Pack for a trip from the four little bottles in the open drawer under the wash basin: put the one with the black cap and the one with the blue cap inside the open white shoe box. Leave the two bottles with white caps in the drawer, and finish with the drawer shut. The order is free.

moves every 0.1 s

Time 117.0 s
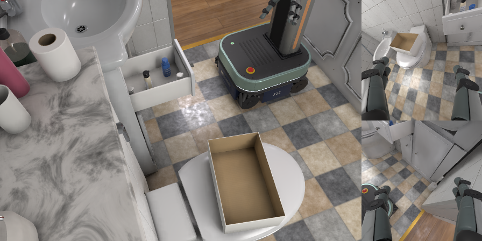C557 R491672609453568444414478546126t500425646i512574647m488574647e573596688 L571669468455564438453542577126t500575645i512426647m488426647e666597524

Lt500499500i500501500m500501500
L493502498501500500500t500491500i500509500m500509500
L482505496502501501500t500488500i500512500m500512500
R500499499 L468509494503501502500t500489500i500511500m500511500
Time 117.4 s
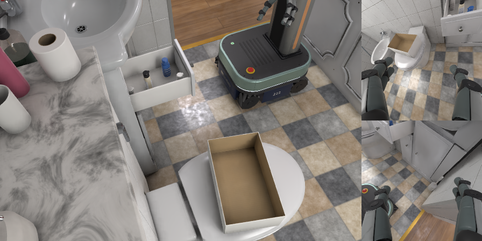C557 R491672609452568444414478546126t500425646i512574647m488574647e573596688 L568670468455565439453541578117t500568646i512434647m488434647e664600523

L457513492504502502500t500491500i500511500m500511500
L451514491505502503500t500493500i500511500m500511500
L449513492506502503500t500494500i500511500m500511500
L449512493506502503500t500494500i500511500m500511500
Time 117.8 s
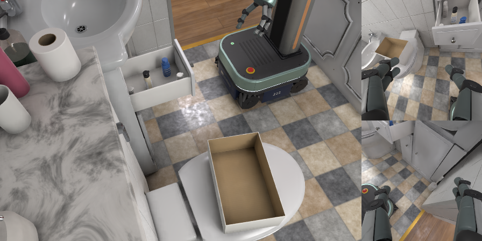C557 R491671609453568444414478546126t500425646i512574647m488574647e573596688 L544677464450567445454532582092t500557646i512448647m488448647e650617519

R500500500 L449511493507503504500t500494500i500511500m500511500
L448511493507503504500t500493500i500511500m500511500
L447511492507503504500t500492500i500511500m500511500
L449510493508503504500t500491500i500511500m500511500
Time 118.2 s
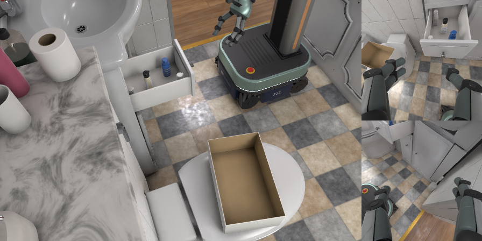C557 R491672609453568444414478546126t500425646i512574647m488574647e573596688 L521682461444569454455521587071t500549646i512460647m488460647e631629512

L448509493508503504500t500491500i500505500m500505500
L449509494508503504500t500491500i500505500m500505500
L452508495507503505500t500491500
L461506496506503504500t500498499i500504499m500504499
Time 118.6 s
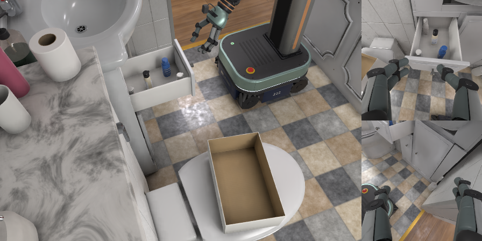C557 R491672609453568444414478546126t500425646i512574647m488574647e573596688 L499686459437569464458509590055t500539646i512466647m488466647e612634505

L472504497505502503500t500487498i500512498m500512498
L484501498t500497500i500502500m500502500
Lt500487498i500508499m500508499
Lt500502501i500495501m500495501
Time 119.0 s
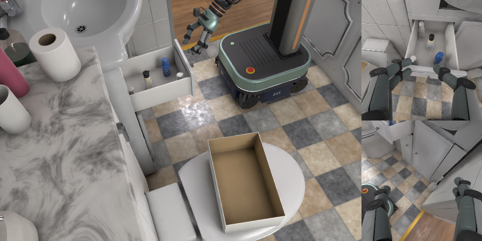C557 R491672609453568444414478546126t500425646i512574647m488574647e573596688 L493687458436570468459505591040t500530645i512473646m488473646e605635503

Lt500502500
Lt500505501i500494501m500494501
hold
hold
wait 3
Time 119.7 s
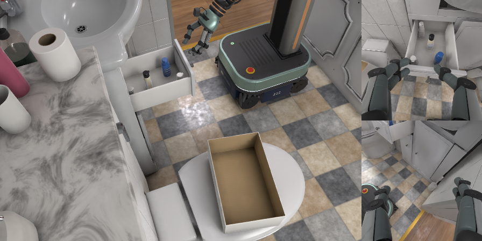C557 R491672609453568444414478546126t500425646i512574647m488574647e573596688 L493687458436569468459505591049t500534646i512467647m488467647e605635503

R501500500 L501499499
R501501500
R501503499e500505500 Le501505499
R501505499e499506501 L501499500
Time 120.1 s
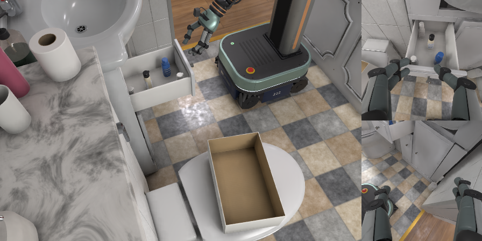C557 R491673609453568444414478546126t500425646i512574647m488574647e573598688 L493687458436570468459505591049t500534646i512467647m488467647e605635502

R500507500e498507501 Le502509499
R500508500e499508500 Le502509499
R501510500e500510500 Le501510499
R501510500e500511500 Le501512498
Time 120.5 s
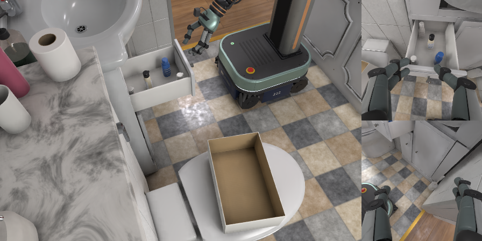C557 R491677609453568444414478546126t500425646i512574647m488574647e573601688 L493686458436569468459505591049t500534646i512467647m488467647e606639502

R501512500e500513500 Le501513498
R501514499e500515500 Le501515498
R501515500e500517500 Le501517498
R500516500e499517501 Le501517497
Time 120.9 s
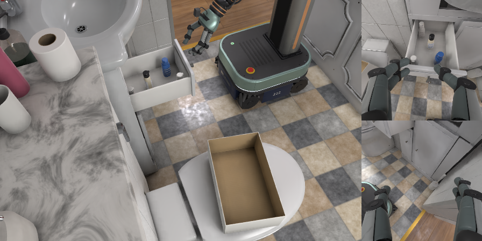C557 R491684609453568444414478546126t500425646i512574647m488574647e573608688 L493687458436570468459505591049t500534646i512467647m488467647e606646502

R501517500e499518500 L501498500e500518497
R501519500e500520500 Le500519497
R501519499e500520500 Le499519496
R500520500e500521500 Le498521496
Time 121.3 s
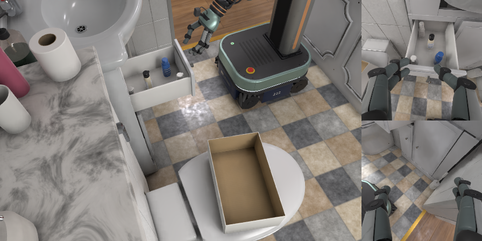C557 R491693609453568444414478546126t500425646i512574647m488574647e573616688 L493686458436569468459505591049t500534646i512467647m488467647e606654500

R500520500e500522500 Le497521495
R501521500e501522499 Le497520495
R501522499e502523498 L500499500e496520495
R501522499e502524498 Le496521495
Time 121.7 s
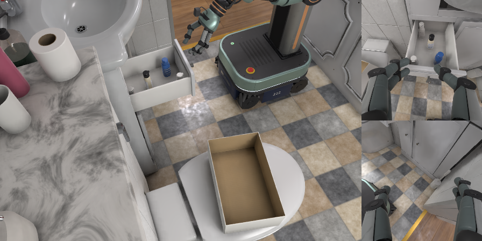C557 R491703609453568444414478546126t500425646i512574647m488574647e573626687 L493686458436569468459505591049t500534646i512467647m488467647e605663499

R500522500e501523499 Le495521495
R500522500e501523498 Le495521495
R500522500e502523498 Le494520494
R501521500e501522499 Le493519494
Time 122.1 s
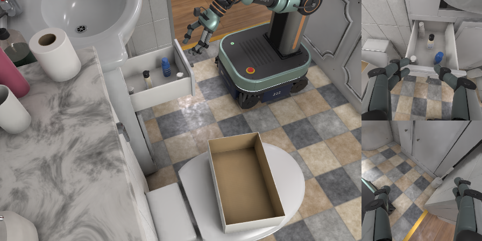C557 R491713609453568444414478546126t500425646i512574647m488574647e574637686 L493686458436569468459505591049t500534646i512467647m488467647e603672497

R501520500e500521500 Le494520494
R501519500e500520501 Le492519493
R501519500e499520501 Le492519493
R501519500e500519500 Le491519493
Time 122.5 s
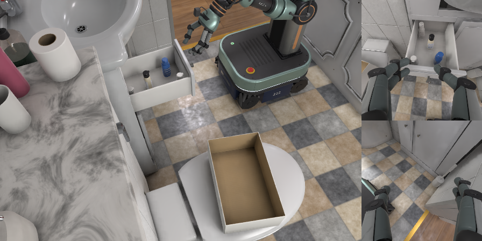C557 R491721609453568444414478546126t500425646i512574647m488574647e574645686 L493686458436570468459505591049t500534646i512467647m488467647e600681494

R501519500e500520500 Le491519493
R500519500e499520501 Le490518493
R500517500e498518502 Le490519493
R500516500e497517503 Le489519492
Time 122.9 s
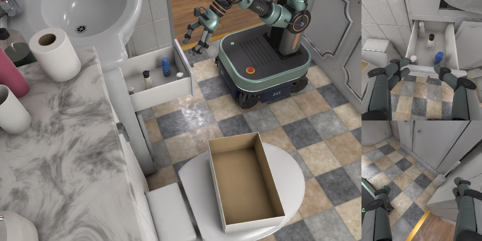C557 R491729609453568444414478546126t500425646i512574647m488574647e574654687 L493686458436569468459505591049t500534646i512467647m488467647e596689491

R501515499e496516504 Le488517492
R501514499e497515503 L501500500e489516492
R501513500e499514501 Le491513494
R501512501e500512500 Le492510495
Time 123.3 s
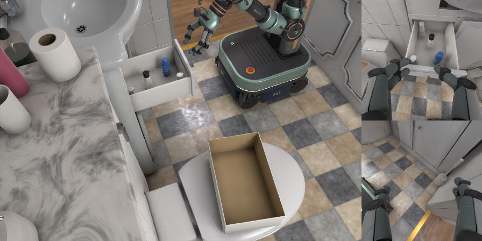C557 R491736609453568444414478546126t500425646i512574647m488574647e573660688 L493686458436569468459505591049t500534646i512467647m488467647e591696488

R501510501e500511500 Le493508496
R501509500e500510500 Le494508496
R500507500e500508500 L500500500
R500505500e500507500
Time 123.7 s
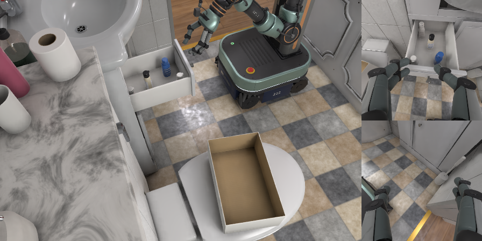C557 R491740609453568444414478546126t500425646i512574647m488574647e573664688 L493687458436569468459505591049t500534646i512467647m488467647e588699487

R501504500e500505500
R501502500
hold
hold
hold
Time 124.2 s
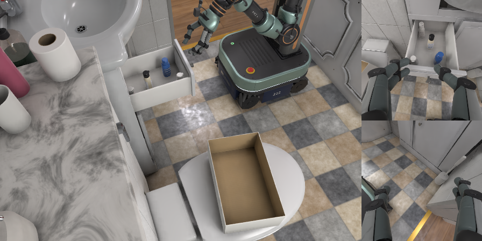C557 R491741609453568444414478546126t500425646i512574647m488574647e572666688 L493686458436569468459505591049t500534646i512467647m488467647e587700487

L492504498501501500500
L480508496
L469512494501502500500
L462515493502503500500
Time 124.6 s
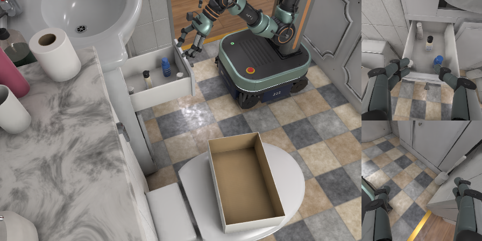C557 R491741609453568444414478546126t500425646i512574647m488574647e573666688 L485690456435570470461504592049t500534646i512467647m488467647e582700488

L459518492502503501500
L458519492502503501500
L460519493502503501500
L464518495501503501500
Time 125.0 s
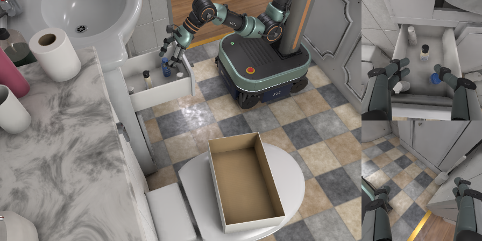C557 R491741609453568444414478546126t500425646i512574647m488574647e573666688 L466698453434571475465501594049t500534646i512467647m488467647e571696489

L472514496501502501500
L483509497501501500500
L493504498500501500500
hold
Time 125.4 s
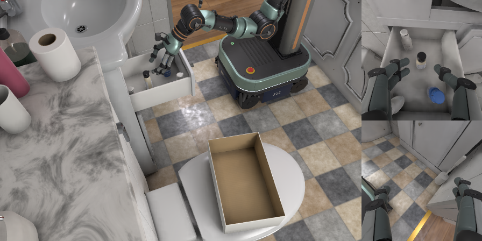C557 R491741609453568444414478546126t500425646i512574647m488574647e573666688 L457703452434571477467500595049t500534646i512467647m488467647e565694489

L501500500
hold
L500501500
L493507497
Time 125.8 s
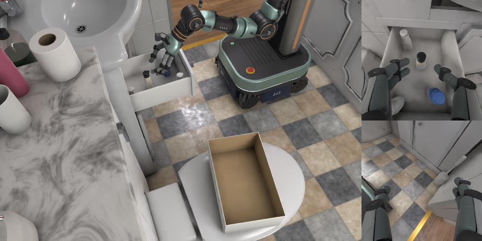C557 R491741609453568444414478546126t500425646i512574647m488574647e573666688 L457703452433571477468500595049t500534646i512467647m488467647e565694489

L487513495
L484516495
L485514495
L489511496
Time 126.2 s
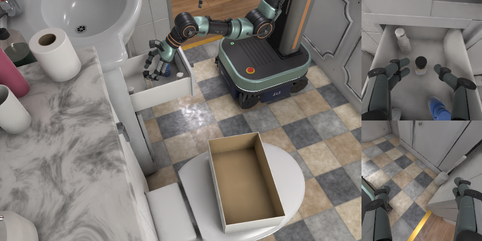C557 R491741609453568444414478546126t500425646i512574647m488574647e573666688 L451710450434571477468500595049t500534646i512467647m488467647e561692489

L494506498
L498503499
hold
hold
Lt500496500i500505500m500505500
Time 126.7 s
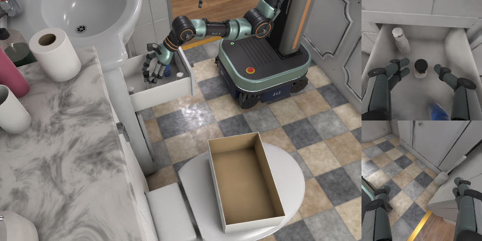C557 R491741609453568444414478546126t500425646i512574647m488574647e573666688 L449712449433571477468500595049t500534646i512467647m488467647e560691488

Lt500495500
Lt500495500i500506500m500506500
Lt500495500i500506500m500506500
Lt500495500i500506500m500506500
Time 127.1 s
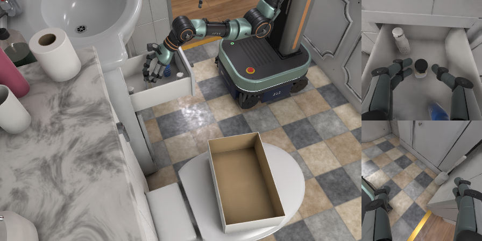C557 R491741609453568444414478546126t500425646i512574647m488574647e573666688 L449712449433571477468500595037t500528646i512474647m488474647e560691488

L500499500t500495500i500506500m500506500
Lt500495500i500506500m500506500
Lt500495500i500506500m500506500
Lt500495500i500506500m500506500
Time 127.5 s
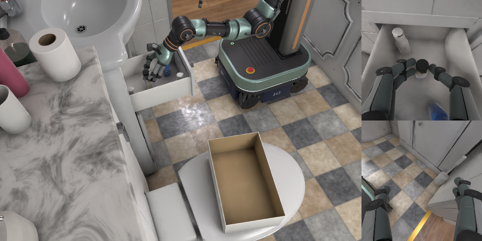C557 R491741609453568444414478546126t500425646i512574647m488574647e573666688 L449712449433571477468500595024t500522646i512481647m488481647e560691488

Lt500495500i500506500m500506500
L501499500t500499500i500506500m500501500
Li500506500
Lt500495499i500503499m500504499
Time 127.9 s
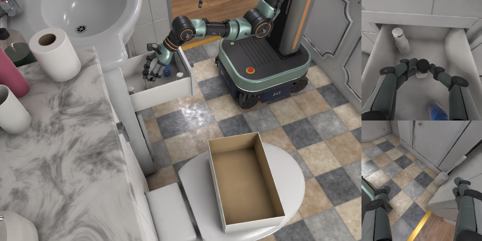C557 R491741609453568444414478546126t500425646i512574647m488574647e573666688 L449712449433571477468500595021t500522646i512485648m488482647e560691489

Lt500489496i500505497m500508497
Lt500488496i500506497m500509497
hold
Li500507497m500509497
hold
Lt500489496
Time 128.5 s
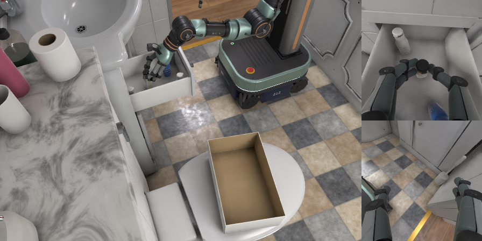C557 R491741609453568444414478546126t500425646i512574647m488574647e573666688 L449712449433571477468500595019t500520646i512485647m488483647e560691489

L501497500i500507497m500510497
L504488498t500488496
L508477496i500508498
L515466491500499501500
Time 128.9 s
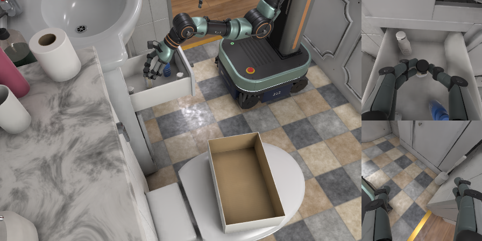C557 R491741609453568444414478546126t500425646i512574647m488574647e573666688 L450707449433571477468500595018t500520646i512485646m488483647e561691487

L521459487500498500500i500508497m500511496
L524456484500497500500t500487495i500510496m500512496
L525457481500496500500t500486495
L527462474500495500500
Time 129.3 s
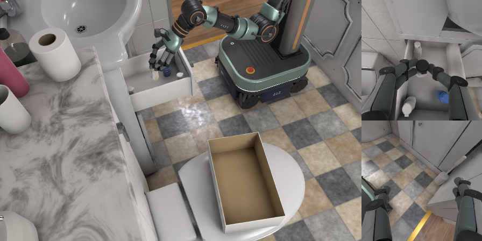C557 R491741609453568444414478546126t500425646i512574647m488574647e573666688 L460689442434571474463500593018t500520645i512486646m488483647e563689478

L527470469500495500500
L529482462500494500500
L530495458501494500500
L530505457501494500500
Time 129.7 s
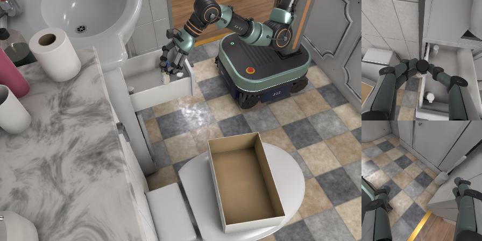C557 R491741609453568444414478546126t500425646i512574647m488574647e572666688 L473682426437571469455500590018t500519645i512486646m488483647e574684461

L529510458500494500500
L530513458499494500500
L529514459500494500500
L529515458500494500500
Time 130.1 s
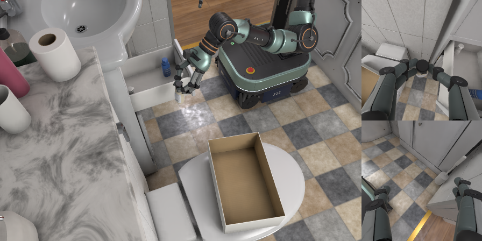C557 R491741609453568444414478546126t500425646i512574647m488574647e572666688 L485687407440571463448500585018t500519645i512486646m488483647e591678449

L529515459500495500500
L530516459500495500500
L530515461499495500500
L530516461499495500500
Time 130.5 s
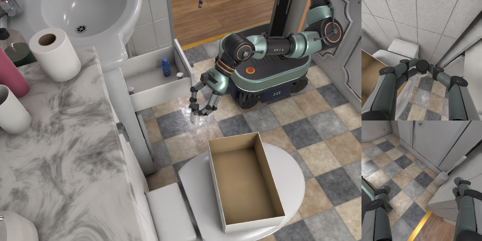C557 R491741609453568444414478546126t500425646i512574647m488574647e573666688 L498695389443571458441500581018t500519645i512486646m488483647e605668441

L530516461500495500500
L530516460500494500500
L530516461500495500500
L529516462500495500500
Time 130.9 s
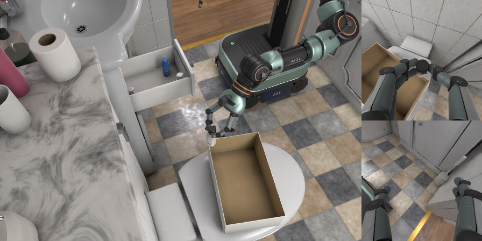C557 R491741609453568444414478546126t500425646i512574647m488574647e573666688 L511702372446571455435500576018t500519645i512486646m488483647e612661438

L527513465499495500500
L521510474499496500500
L515506483
L507502493500499500500
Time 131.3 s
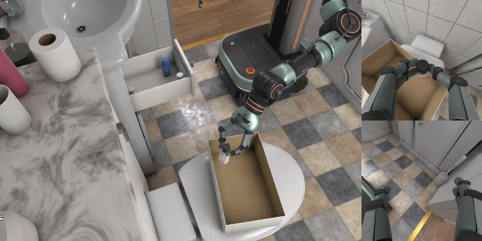C557 R491741609453568444414478546126t500425646i512574647m488574647e573666688 L520708360449571451431500572018t500519645i512486646m488483647e613659437

L502499498
hold
hold
L501499501
hold
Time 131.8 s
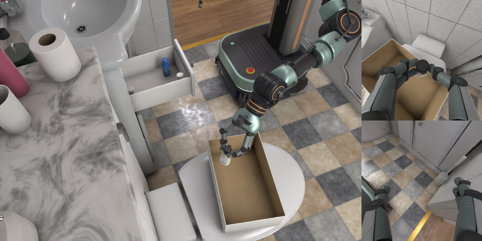C557 R491741609453568444414478546126t500425646i512574647m488574647e573666688 L521708359449571451431500572018t500519645i512486646m488483647e613660437

L502504499
L503513497
L505524494
L507535492501500501500
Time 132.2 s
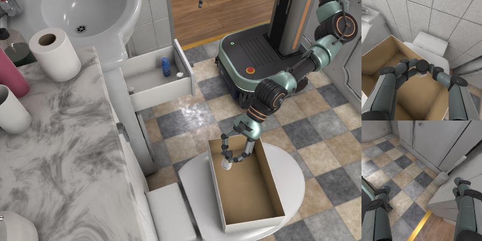C557 R491741609453568444414478546126t500425646i512574647m488574647e573666688 L522716357449571451431500572018t500519645i512486646m488483647e611663438

L507542492
L506544493
L505540495500500501500
L504534498
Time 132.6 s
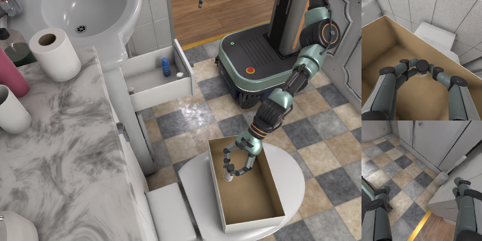C557 R491741609453568444414478546126t500425646i512574647m488574647e573666688 L525735354448571453431497572018t500519645i512486646m488483647e602671443

L502524499
L501515499
L501509500
L501505500
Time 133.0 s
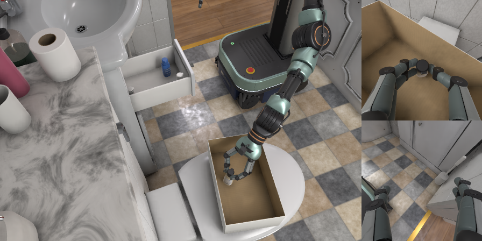C557 R491741609453568444414478546126t500425646i512574647m488574647e573666688 L525742354448571452431498572018t500519645i512486646m488483647e596673445

L500503501
hold
Lt500493498i500505499m500506498
Lt500499500i500500501m500501500
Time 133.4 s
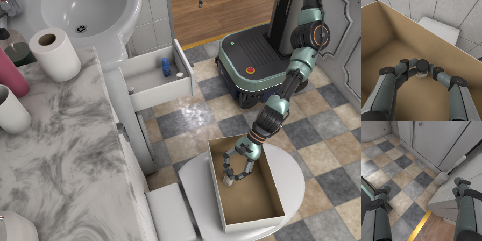C557 R491741609453568444414478546126t500425646i512574647m488574647e573666688 L525742354448571452431498572018t500520646i512485647m488483647e595674445

Lt500502500i500498500m500498500
Lt500503500i500497500m500497500
Lt500504499i500496499m500496499
Lt500507500i500490500m500492500
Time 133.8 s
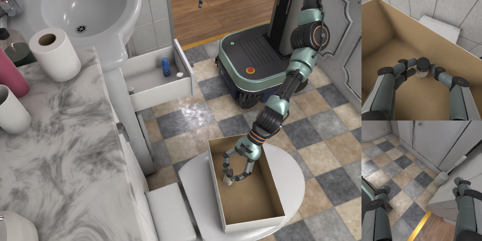C557 R491741609453568444414478546126t500425646i512574647m488574647e573666688 L525743354448571452431498572024t500523646i512483647m488480647e595674445

L501498500t500513500i500484500m500486500
Lt500510500m500488500
Lt500506500
hold
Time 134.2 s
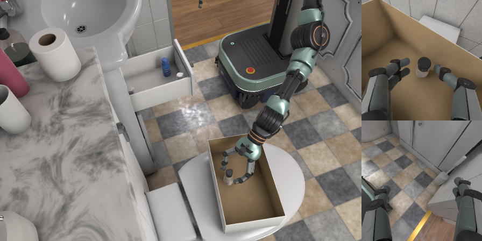C557 R491741609453568444414478546126t500425646i512574647m488574647e573666688 L525743354448571452431498572050t500534646i512467647m488467647e595674445

Lm500499500
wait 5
L500498501
hold
hold
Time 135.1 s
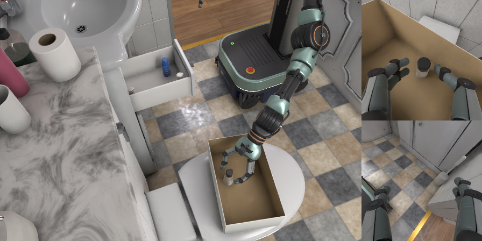C557 R491741609453568444414478546126t500425646i512574647m488574647e573666688 L525742354448571452431498572050t500534646i512467647m488467647e596674445

hold
L505492505
L509483511
L506475520501502499500
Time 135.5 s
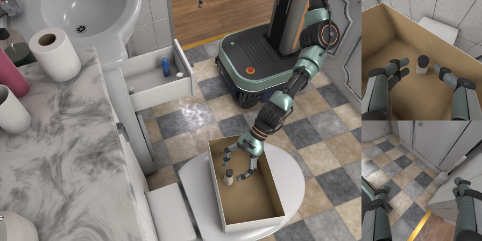C557 R491741609453568444414478546126t500425646i512574647m488574647e572666688 L527739356448571452431498572050t500534646i512467647m488467647e603673444

L498470528502505499500
L487469534503507498500
L477469538503508498500
L472470539503509498500
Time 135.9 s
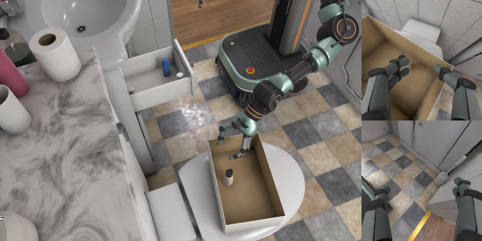C557 R491741609453568444414478546126t500425646i512574647m488574647e573666688 L520725372446574460439497579050t500534646i512467647m488467647e615667442

L472471539503509498500
L473472539504508498500
L475473540504508498500
L475473541503509498500
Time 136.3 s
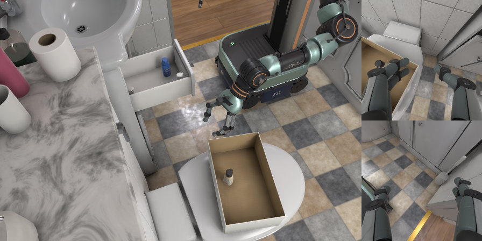C557 R491741609453568444414478546126t500425646i512574647m488574647e573666688 L508713390444578471449495586050t500534646i512467647m488467647e613666441

L476473543503509498500
L476474543503508498500
L476475543503508497500
L477477544503508497500
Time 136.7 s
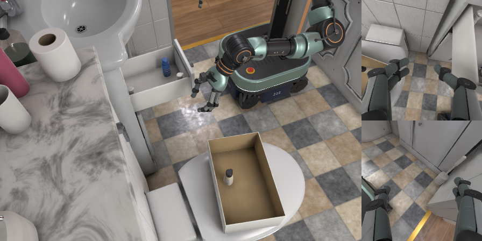C557 R491741609453568444414478546126t500425646i512574647m488574647e573666688 L497703409444581481459493591050t500534646i512467647m488467647e606671443

L477478546503508498500
L477482546503508498500
L476485547503509498500
L476489548503509498500
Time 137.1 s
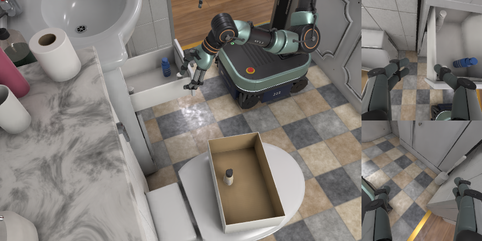C557 R491741609453568444414478546126t500425646i512574647m488574647e573666688 L487696429445583491471491595050t500534646i512467647m488467647e591680451

L477493550503509497500
L477498551503509497500
L478501548503509498500
L478505548504509498500
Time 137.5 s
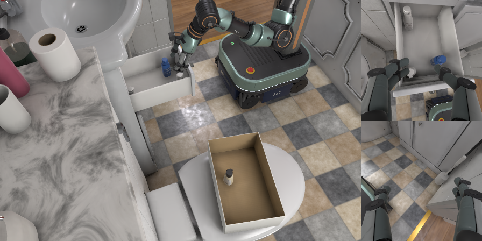C557 R491741609453568444414478546126t500425646i512574647m488574647e573666688 L477696451448585503484487598050t500534646i512467647m488467647e574687466

L481506543503508497500
L485506533502507498500
L490504523502505499500
L496502511
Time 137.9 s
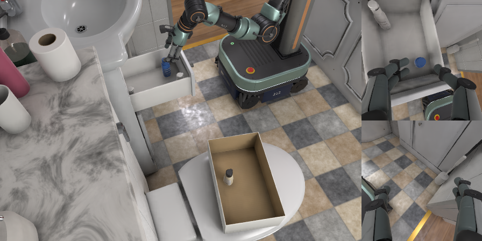C557 R491741609453568444414478546126t500425646i512574647m488574647e573666688 L471698464451587510492484598050t500534646i512467647m488467647e564690479

hold
hold
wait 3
L501500499
hold
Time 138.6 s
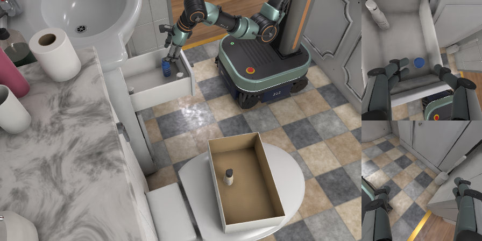C557 R491741609453568444414478546126t500425646i512574647m488574647e573666688 L470698464451587510492484598050t500534646i512467647m488467647e563690479

hold
hold
L498510501
L495520502
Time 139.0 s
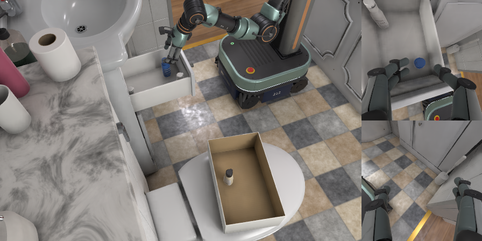C557 R491741609453568444414478546126t500425646i512574647m488574647e573666688 L470702465451587510492484598050t500534646i512467647m488467647e564690480

L494523503
L495520502
L497515502
L498510501
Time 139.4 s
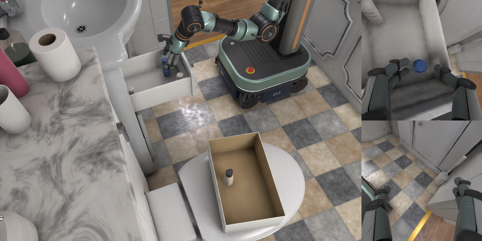C557 R491741609453568444414478546126t500425646i512574647m488574647e573666688 L467710466451587510492484598050t500534646i512467647m488467647e564692483

hold
L500501500
hold
L501499500t500495500i500505500m500505500
hold
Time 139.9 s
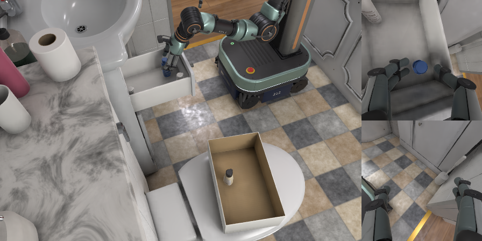C557 R491741609453568444414478546126t500425646i512574647m488574647e573666688 L467711466451587510492484598049t500533646i512467647m488467647e565692484

Lt500495500i500505500m500505500
Lt500494500i500506500m500505500
Lt500494500i500506500m500505500
Lt500494500i500506500m500505500
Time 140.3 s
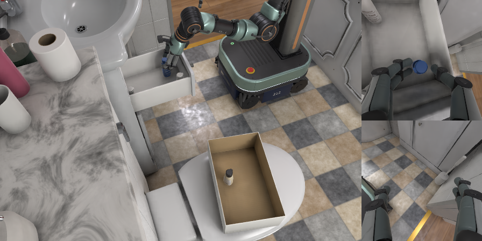C557 R491741609453568444414478546126t500425646i512574647m488574647e573666688 L467711466451587510492484598035t500526646i512474647m488473647e565692484

Lt500494500i500506500m500505500
Lt500494500i500506500m500505500
Lt500494500i500506500m500505500
Lt500494500i500506500m500505500
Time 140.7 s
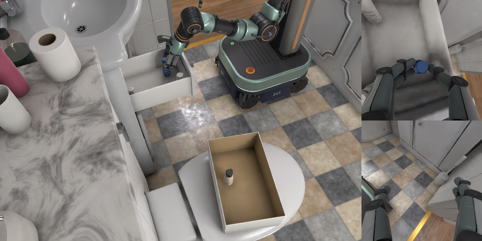C557 R491741609453568444414478546126t500425646i512574647m488574647e573666688 L467711466451587510492484598022t500519646i512481647m488479647e565692484

Lt500494500i500506500m500506500
Lt500498499i500502499m500502499
Lt500494497i500505498m500505498
Lt500489495i500508497m500508497
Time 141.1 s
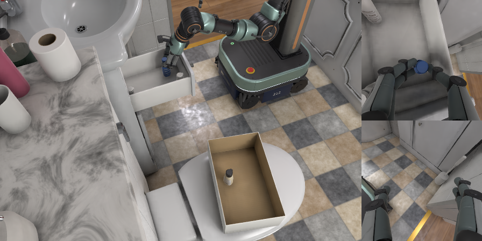C557 R491741609453568444414478546126t500425646i512574647m488574647e573666688 L467711466451587510492484598019t500518646i512483647m488480647e565692484

Lt500486494i500510496m500510496
Li500510496
Li500511496m500511496
hold
hold
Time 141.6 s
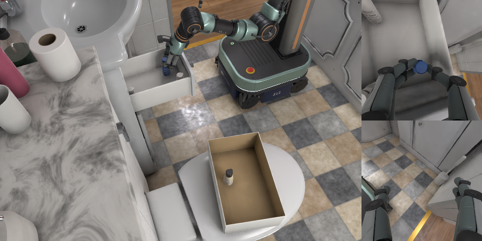C557 R491741609453568444414478546126t500425646i512574647m488574647e573666688 L467711466451587510492484598017t500516645i512483647m488481646e565692484

L500489496500499500500
L500477491500497500500
L501466483499494500500
L502462476499491500500
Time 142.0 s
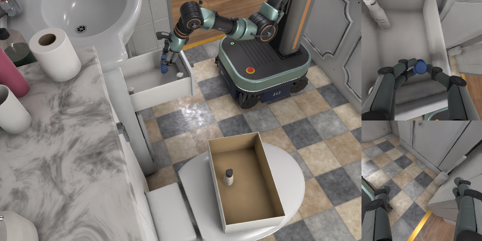C557 R491741609453568444414478546126t500425646i512574647m488574647e573666688 L467703462451587507487485598016t500516645i512483647m488482646e562689480

L503459469500489500500m500508498
L505461466500489500500
L509465464499488500500
L514469462499487499500
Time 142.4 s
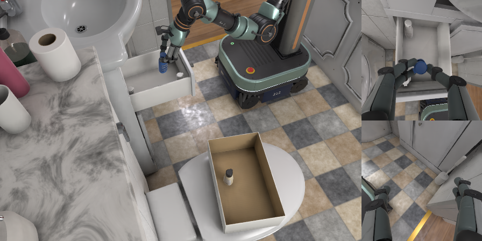C557 R491741609453568444414478546126t500425646i512574647m488574647e573666688 L469686447451587498470485594016t500516645i512483647m488482646e559682469

L520478460499487499500
L525487458499487500500
L528496458499486500500
L529503459499486500500
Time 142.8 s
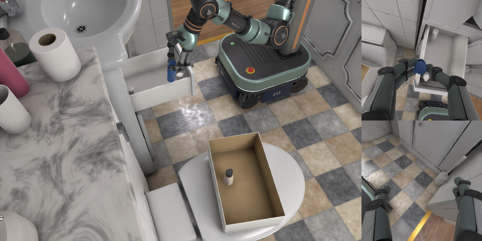C557 R491741609453568444414478546126t500425646i512574647m488574647e573666688 L480680428453587487451487586016t500516645i512483647m488482646e568676456

L530509461500487500500
L531512461499487499500
L531515462499487499500t500490497i500510496m500507498
L531516462499486500500t500492498i500509497m500505499
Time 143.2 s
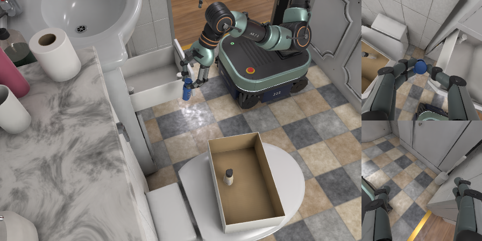C557 R491741609453568444414478546126t500425646i512574647m488574647e573666688 L493686411457588477435488575016t500516645i512483647m488482646e583673446

L531517464499487500500
L531517465499487499500m500505498
L531517465499487499500t500492497
L531518465499487500500
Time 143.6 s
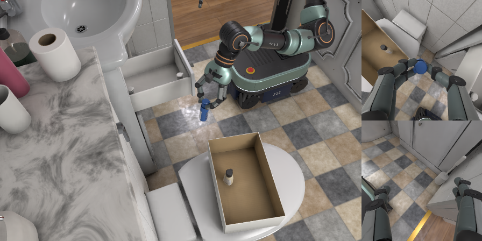C557 R491741609453568444414478546126t500425646i512574647m488574647e573666688 L506694395464588468421489561017t500517645i512483647m488482646e598668440

L532519464499487500500
L531518466499487500500
L530518467499487500500
L528516470500489499500
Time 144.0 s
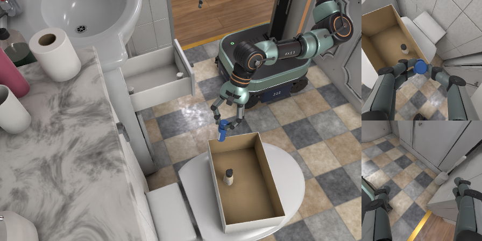C557 R491741609453568444414478546126t500425646i512574647m488574647e573666688 L520703379471587461411490544017t500516645i512483647m488482646e608662437

L521512478500492499500t500491496
L514507485499494500500t500492497
L508503493
Lt500491497i500510496m500506498
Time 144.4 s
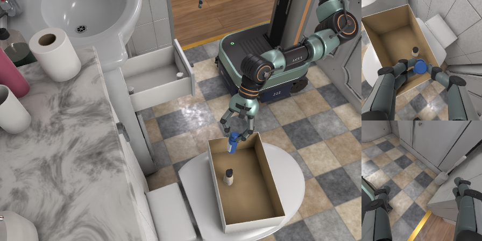C557 R491741609453568444414478546126t500425646i512574647m488574647e573666688 L527707372475587458407490536016t500516645i512483647m488482646e610660437

Lt500490496i500511496m500507498
Lt500488495i500512495m500508497
hold
hold
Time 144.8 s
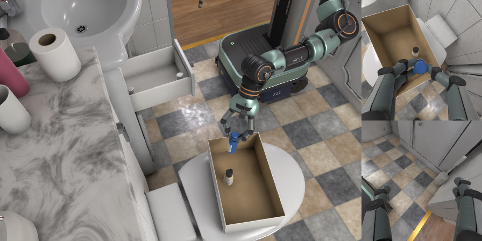C557 R491741609453568444414478546126t500425646i512574647m488574647e573666688 L527707372475587458407491536016t500516645i512483647m488482646e610660437

L500498501m500508498
L500498502
hold
hold
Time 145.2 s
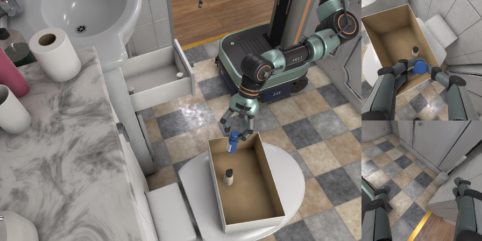C557 R491741609453568444414478546126t500425646i512574647m488574647e573666688 L526707372475587458407491536016t500516645i512483647m488482646e610660437

hold
L502508500502500499500
L504519498504500498500
L504531496505500497500
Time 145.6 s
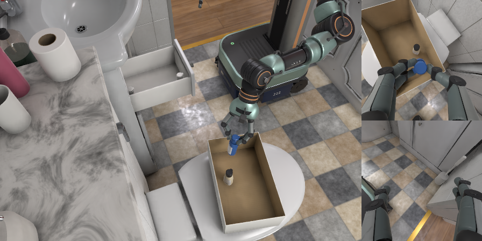C557 R491741609453568444414478546126t500425646i512574647m488574647e573666688 L527713372477589462407491536016t500516645i512483647m488482646e608662438

L505538493506501497500
L505542491506501497500
L504540490505500498500
L502536492504500498500
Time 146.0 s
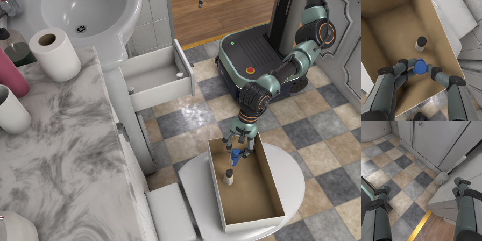C557 R491741609453568444414478546126t500425646i512574647m488574647e573666688 L529731368480593470407491536016t500516645i512483647m488482646e598670442

L501527494502500499500
L501519497501500499500
L501512499
L500506500
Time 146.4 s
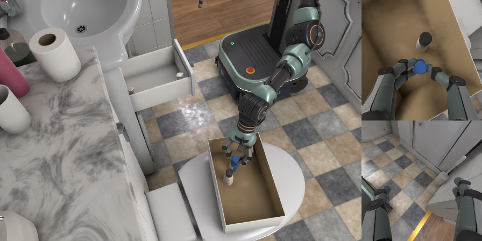C557 R491741609453568444414478546126t500425646i512574647m488574647e573666688 L529740367481594472407492536016t500516645i512483647m488482646e590671443

L501504500t500493498i500510497m500505499
hold
Lt500495498i500507497m500503499
Lt500498499i500502499m500501499
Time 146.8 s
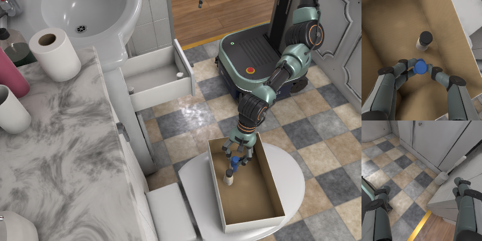C557 R491741609453568444414478546126t500425646i512574647m488574647e573666688 L529740367481594472407492536017t500517645i512483647m488483646e590671444

Lt500500499i500499500m500499500
Lt500501500i500498500m500497500
Lt500503500i500497500m500496500
Lt500504500i500496500m500495500
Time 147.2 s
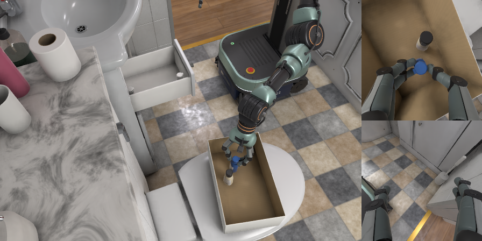C557 R491741609453568444414478546126t500425646i512574647m488574647e573666688 L529740367481594472407492536022t500519645i512480647m488480646e590671444

L500499500t500514500i500488500m500488500
Lt500514500i500487500m500488500
hold
Lm500495500
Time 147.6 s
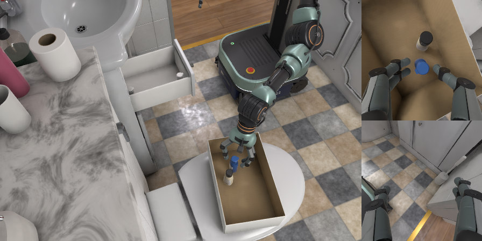C557 R491741609453568444414478546126t500425646i512574647m488574647e573666688 L529740367481594472407492536047t500533645i512468647m488468646e590671444

hold
hold
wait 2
L502491502
L503482505t500496500i500505500m500504500
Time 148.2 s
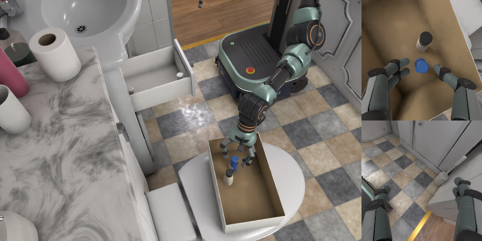C557 R491741609453568444414478546126t500425646i512574647m488574647e573666688 L530738367481594472407492536049t500534645i512467647m488467646e591671443

L503474510499501501500t500488500i500512500m500512500
L499470515498503502500i500512500
L491468523496508504500t500488500i500513500m500512500
L483471532494511505500t500499500i500502500m500501500
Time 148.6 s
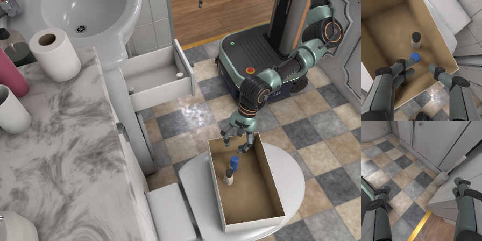C557 R491741609453568444414478546126t500425646i512574647m488574647e573666688 L527726375475592469410491543024t500521645i512480647m488480646e603669441

L480476540493513506500t500495498i500505498m500504499
L481482545493514507500t500495500i500504499m500505500
L483488548493514507500t500496500i500505500m500504500
L485491548493513507500t500497501m500504501
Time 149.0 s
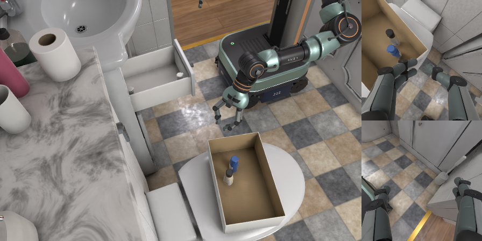C557 R491741609453568444414478546126t500425646i512574647m488574647e573666688 L519719394460585465422489561016t500517645i512484646m488483646e616666441

L486493550492513507500t500498500i500502500m500502500
L487495549492513507500t500492497i500506498m500506498
L487496550493514507500t500499500i500501500m500501500
L488497549493514507500t500501501
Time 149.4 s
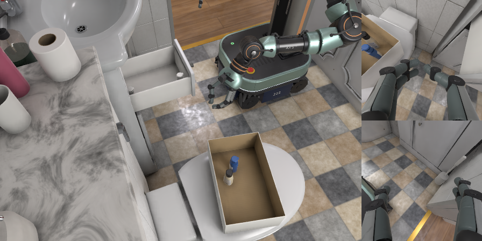C557 R491741609453568444414478546126t500425646i512574647m488574647e573666688 L512717416445576464437490577009t500513644i512487646m488486646e623667444

L489497549493513507500i500498501
L489497548493512506500
L489496546493512506500i500499500
L490496544493512506500
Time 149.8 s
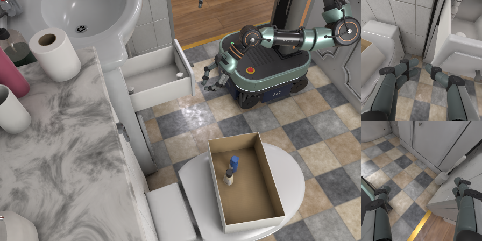C557 R491741609453568444414478546126t500425646i512574647m488574647e573666688 L507715436432566468453494588013t500516646i512486646m488485647e626679455

L491497543493512506500
L491497541494511506500
L493497531495508504500
L495498522497506503500
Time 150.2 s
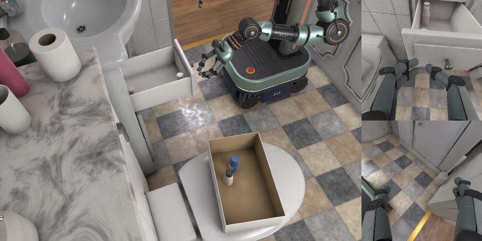C557 R491741609453568444414478546126t500425646i512574647m488574647e573666688 L503714452424558472466500594013t500516646i512485646m488485647e626691472

L498499511
L500500503500501501500
L500500500
hold
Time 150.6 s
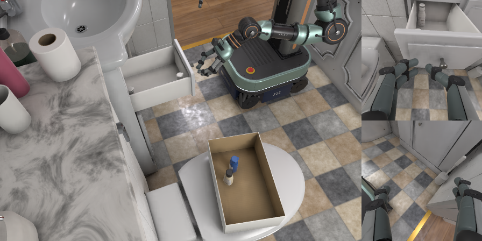C557 R491741609453568444414478546126t500425646i512574647m488574647e573666688 L503714454422557474468500595013t500516646i512485646m488485647e626693475

L499499500
L495499498
L490500496
L486500495
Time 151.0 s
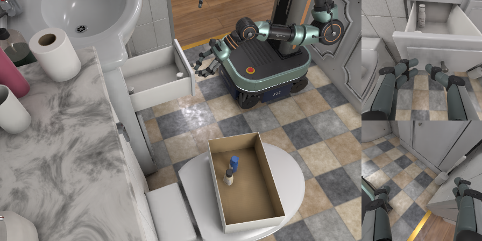C557 R491741609453568444414478546126t500425646i512574647m488574647e573666688 L499714453422557474468499595013t500516646i512485646m488485647e623694476

L485499495
L482499493
L477499492
L471498491
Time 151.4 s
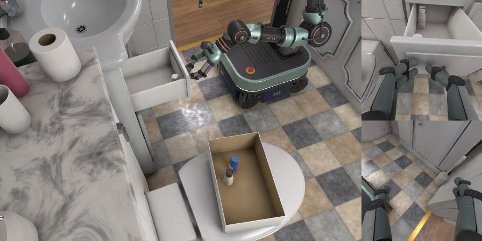C557 R491741609453568444414478546126t500425646i512574647m488574647e573666688 L491714450423557474467499595013t500516646i512486646m488485647e614698479

L468498489i500498501
L467499489
L467499489
L468499489i500498502
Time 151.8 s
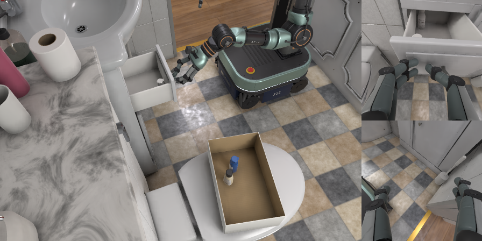C557 R491741609453568444414478546126t500425646i512574647m488574647e573666688 L478714446422557474468499595013t500516646i512486646m488485647e598700481

L468499488
L468499488
L468499489
L468499489i500497501
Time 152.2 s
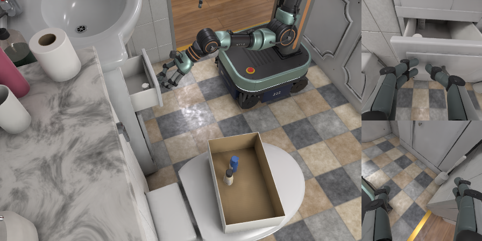C557 R491741609453568444414478546126t500425646i512574647m488574647e573666688 L462714440422557474468499595013t500516646i512486647m488485647e583698481

L468499489
L469499489i500497501
L470499489
L477499492i500496501
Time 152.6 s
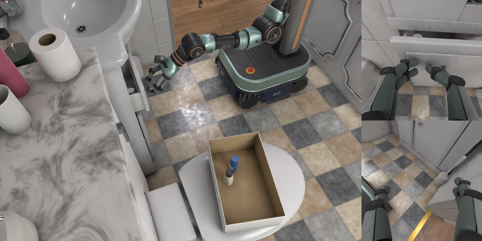C557 R491741609453568444414478546126t500425646i512574647m488574647e573666688 L449714436422557474468499595013t500516646i512486646m488485647e569693480

L482499494
L485499494
L486499494
L489499496
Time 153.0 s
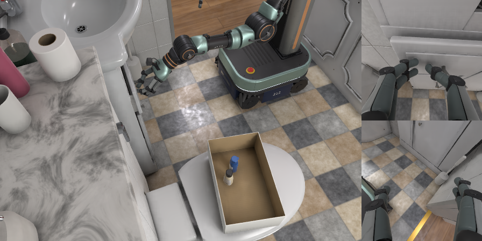C557 R491741609453568444414478546126t500425646i512574647m488574647e573666688 L442714433422557474468499595013t500516646i512486646m488485647e561689480

L492499497
L494499497i500496502
L494499497
L496499498
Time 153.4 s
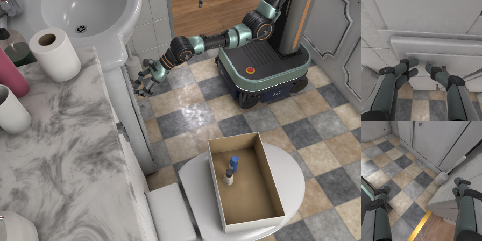C557 R491741609453568444414478546126t500425646i512574647m488574647e573666688 L440714432423558474467500595012t500516646i512487646m488485647e558687479

Li500495502
Li500494503
hold
L499498500i500493503
L506496503
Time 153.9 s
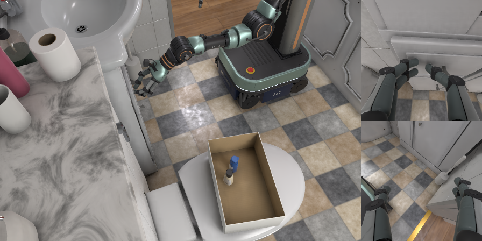C557 R491741609453568444414478546126t500425646i512574647m488574647e573666688 L440714433422557474467500595013t500516646i512485647m488485647e558687479

L516493505i500493503
L530491509i500499501
L538489513t500504500i500499499m500496500
L542489515t500512500i500493498m500488500
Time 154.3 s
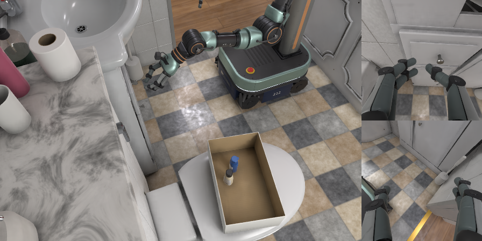C557 R491741609453568444414478546126t500425646i512574647m488574647e573666688 L453710437422557473467500595018t500517646i512481648m488484647e569693480

L544488514t500520500i500484498m500480500
L542488514t500526500i500476499m500474500
L537490513t500528500i500472500m500472500
L528493509t500528500i500471500m500471500
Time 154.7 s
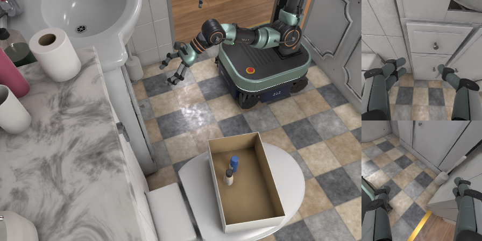C557 R491741609453568444414478546126t500425646i512574647m488574647e573666688 L470705443422557473467500595073t500546646i512455647m488456647e586698479

L519495506t500528499i500475500m500475500
L509497503t500524499i500475499m500474499
L503498501t500517499m500483499
Lt500508500
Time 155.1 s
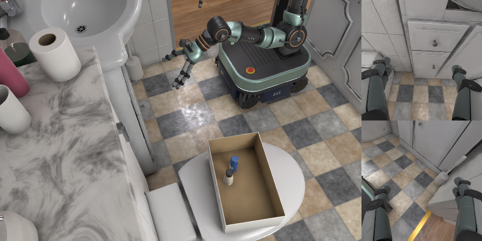C557 R491741609453568444414478546126t500425646i512574647m488574647e573666688 L474704444422557474468500595126t500574645i512427647m488427647e591698478

Lt500503500
hold
hold
L501500499
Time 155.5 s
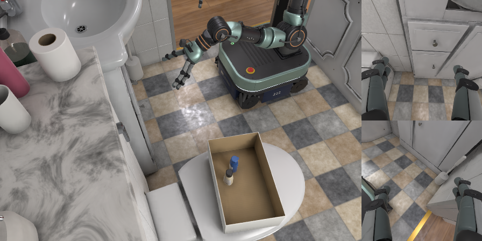C557 R491741609453568444414478546126t500425646i512574647m488574647e573666688 L474704444422557474468499595126t500576646i512426646m488426646e591698478

hold
hold
hold
hold
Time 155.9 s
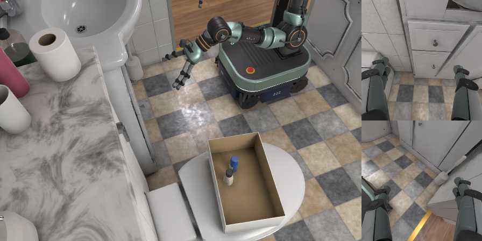C557 R491741609453568444414478546126t500425646i512574647m488574647e573666688 L474705444422557474468499595126t500576645i512426646m488426646e592698478

hold
hold
hold
hold
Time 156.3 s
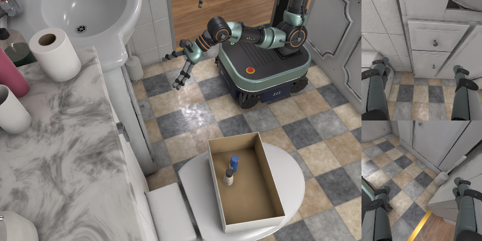C557 R491741609453568444414478546126t500425646i512574647m488574647e573666688 L474705444422557474468499595126t500576645i512426646m488426646e592698478

done
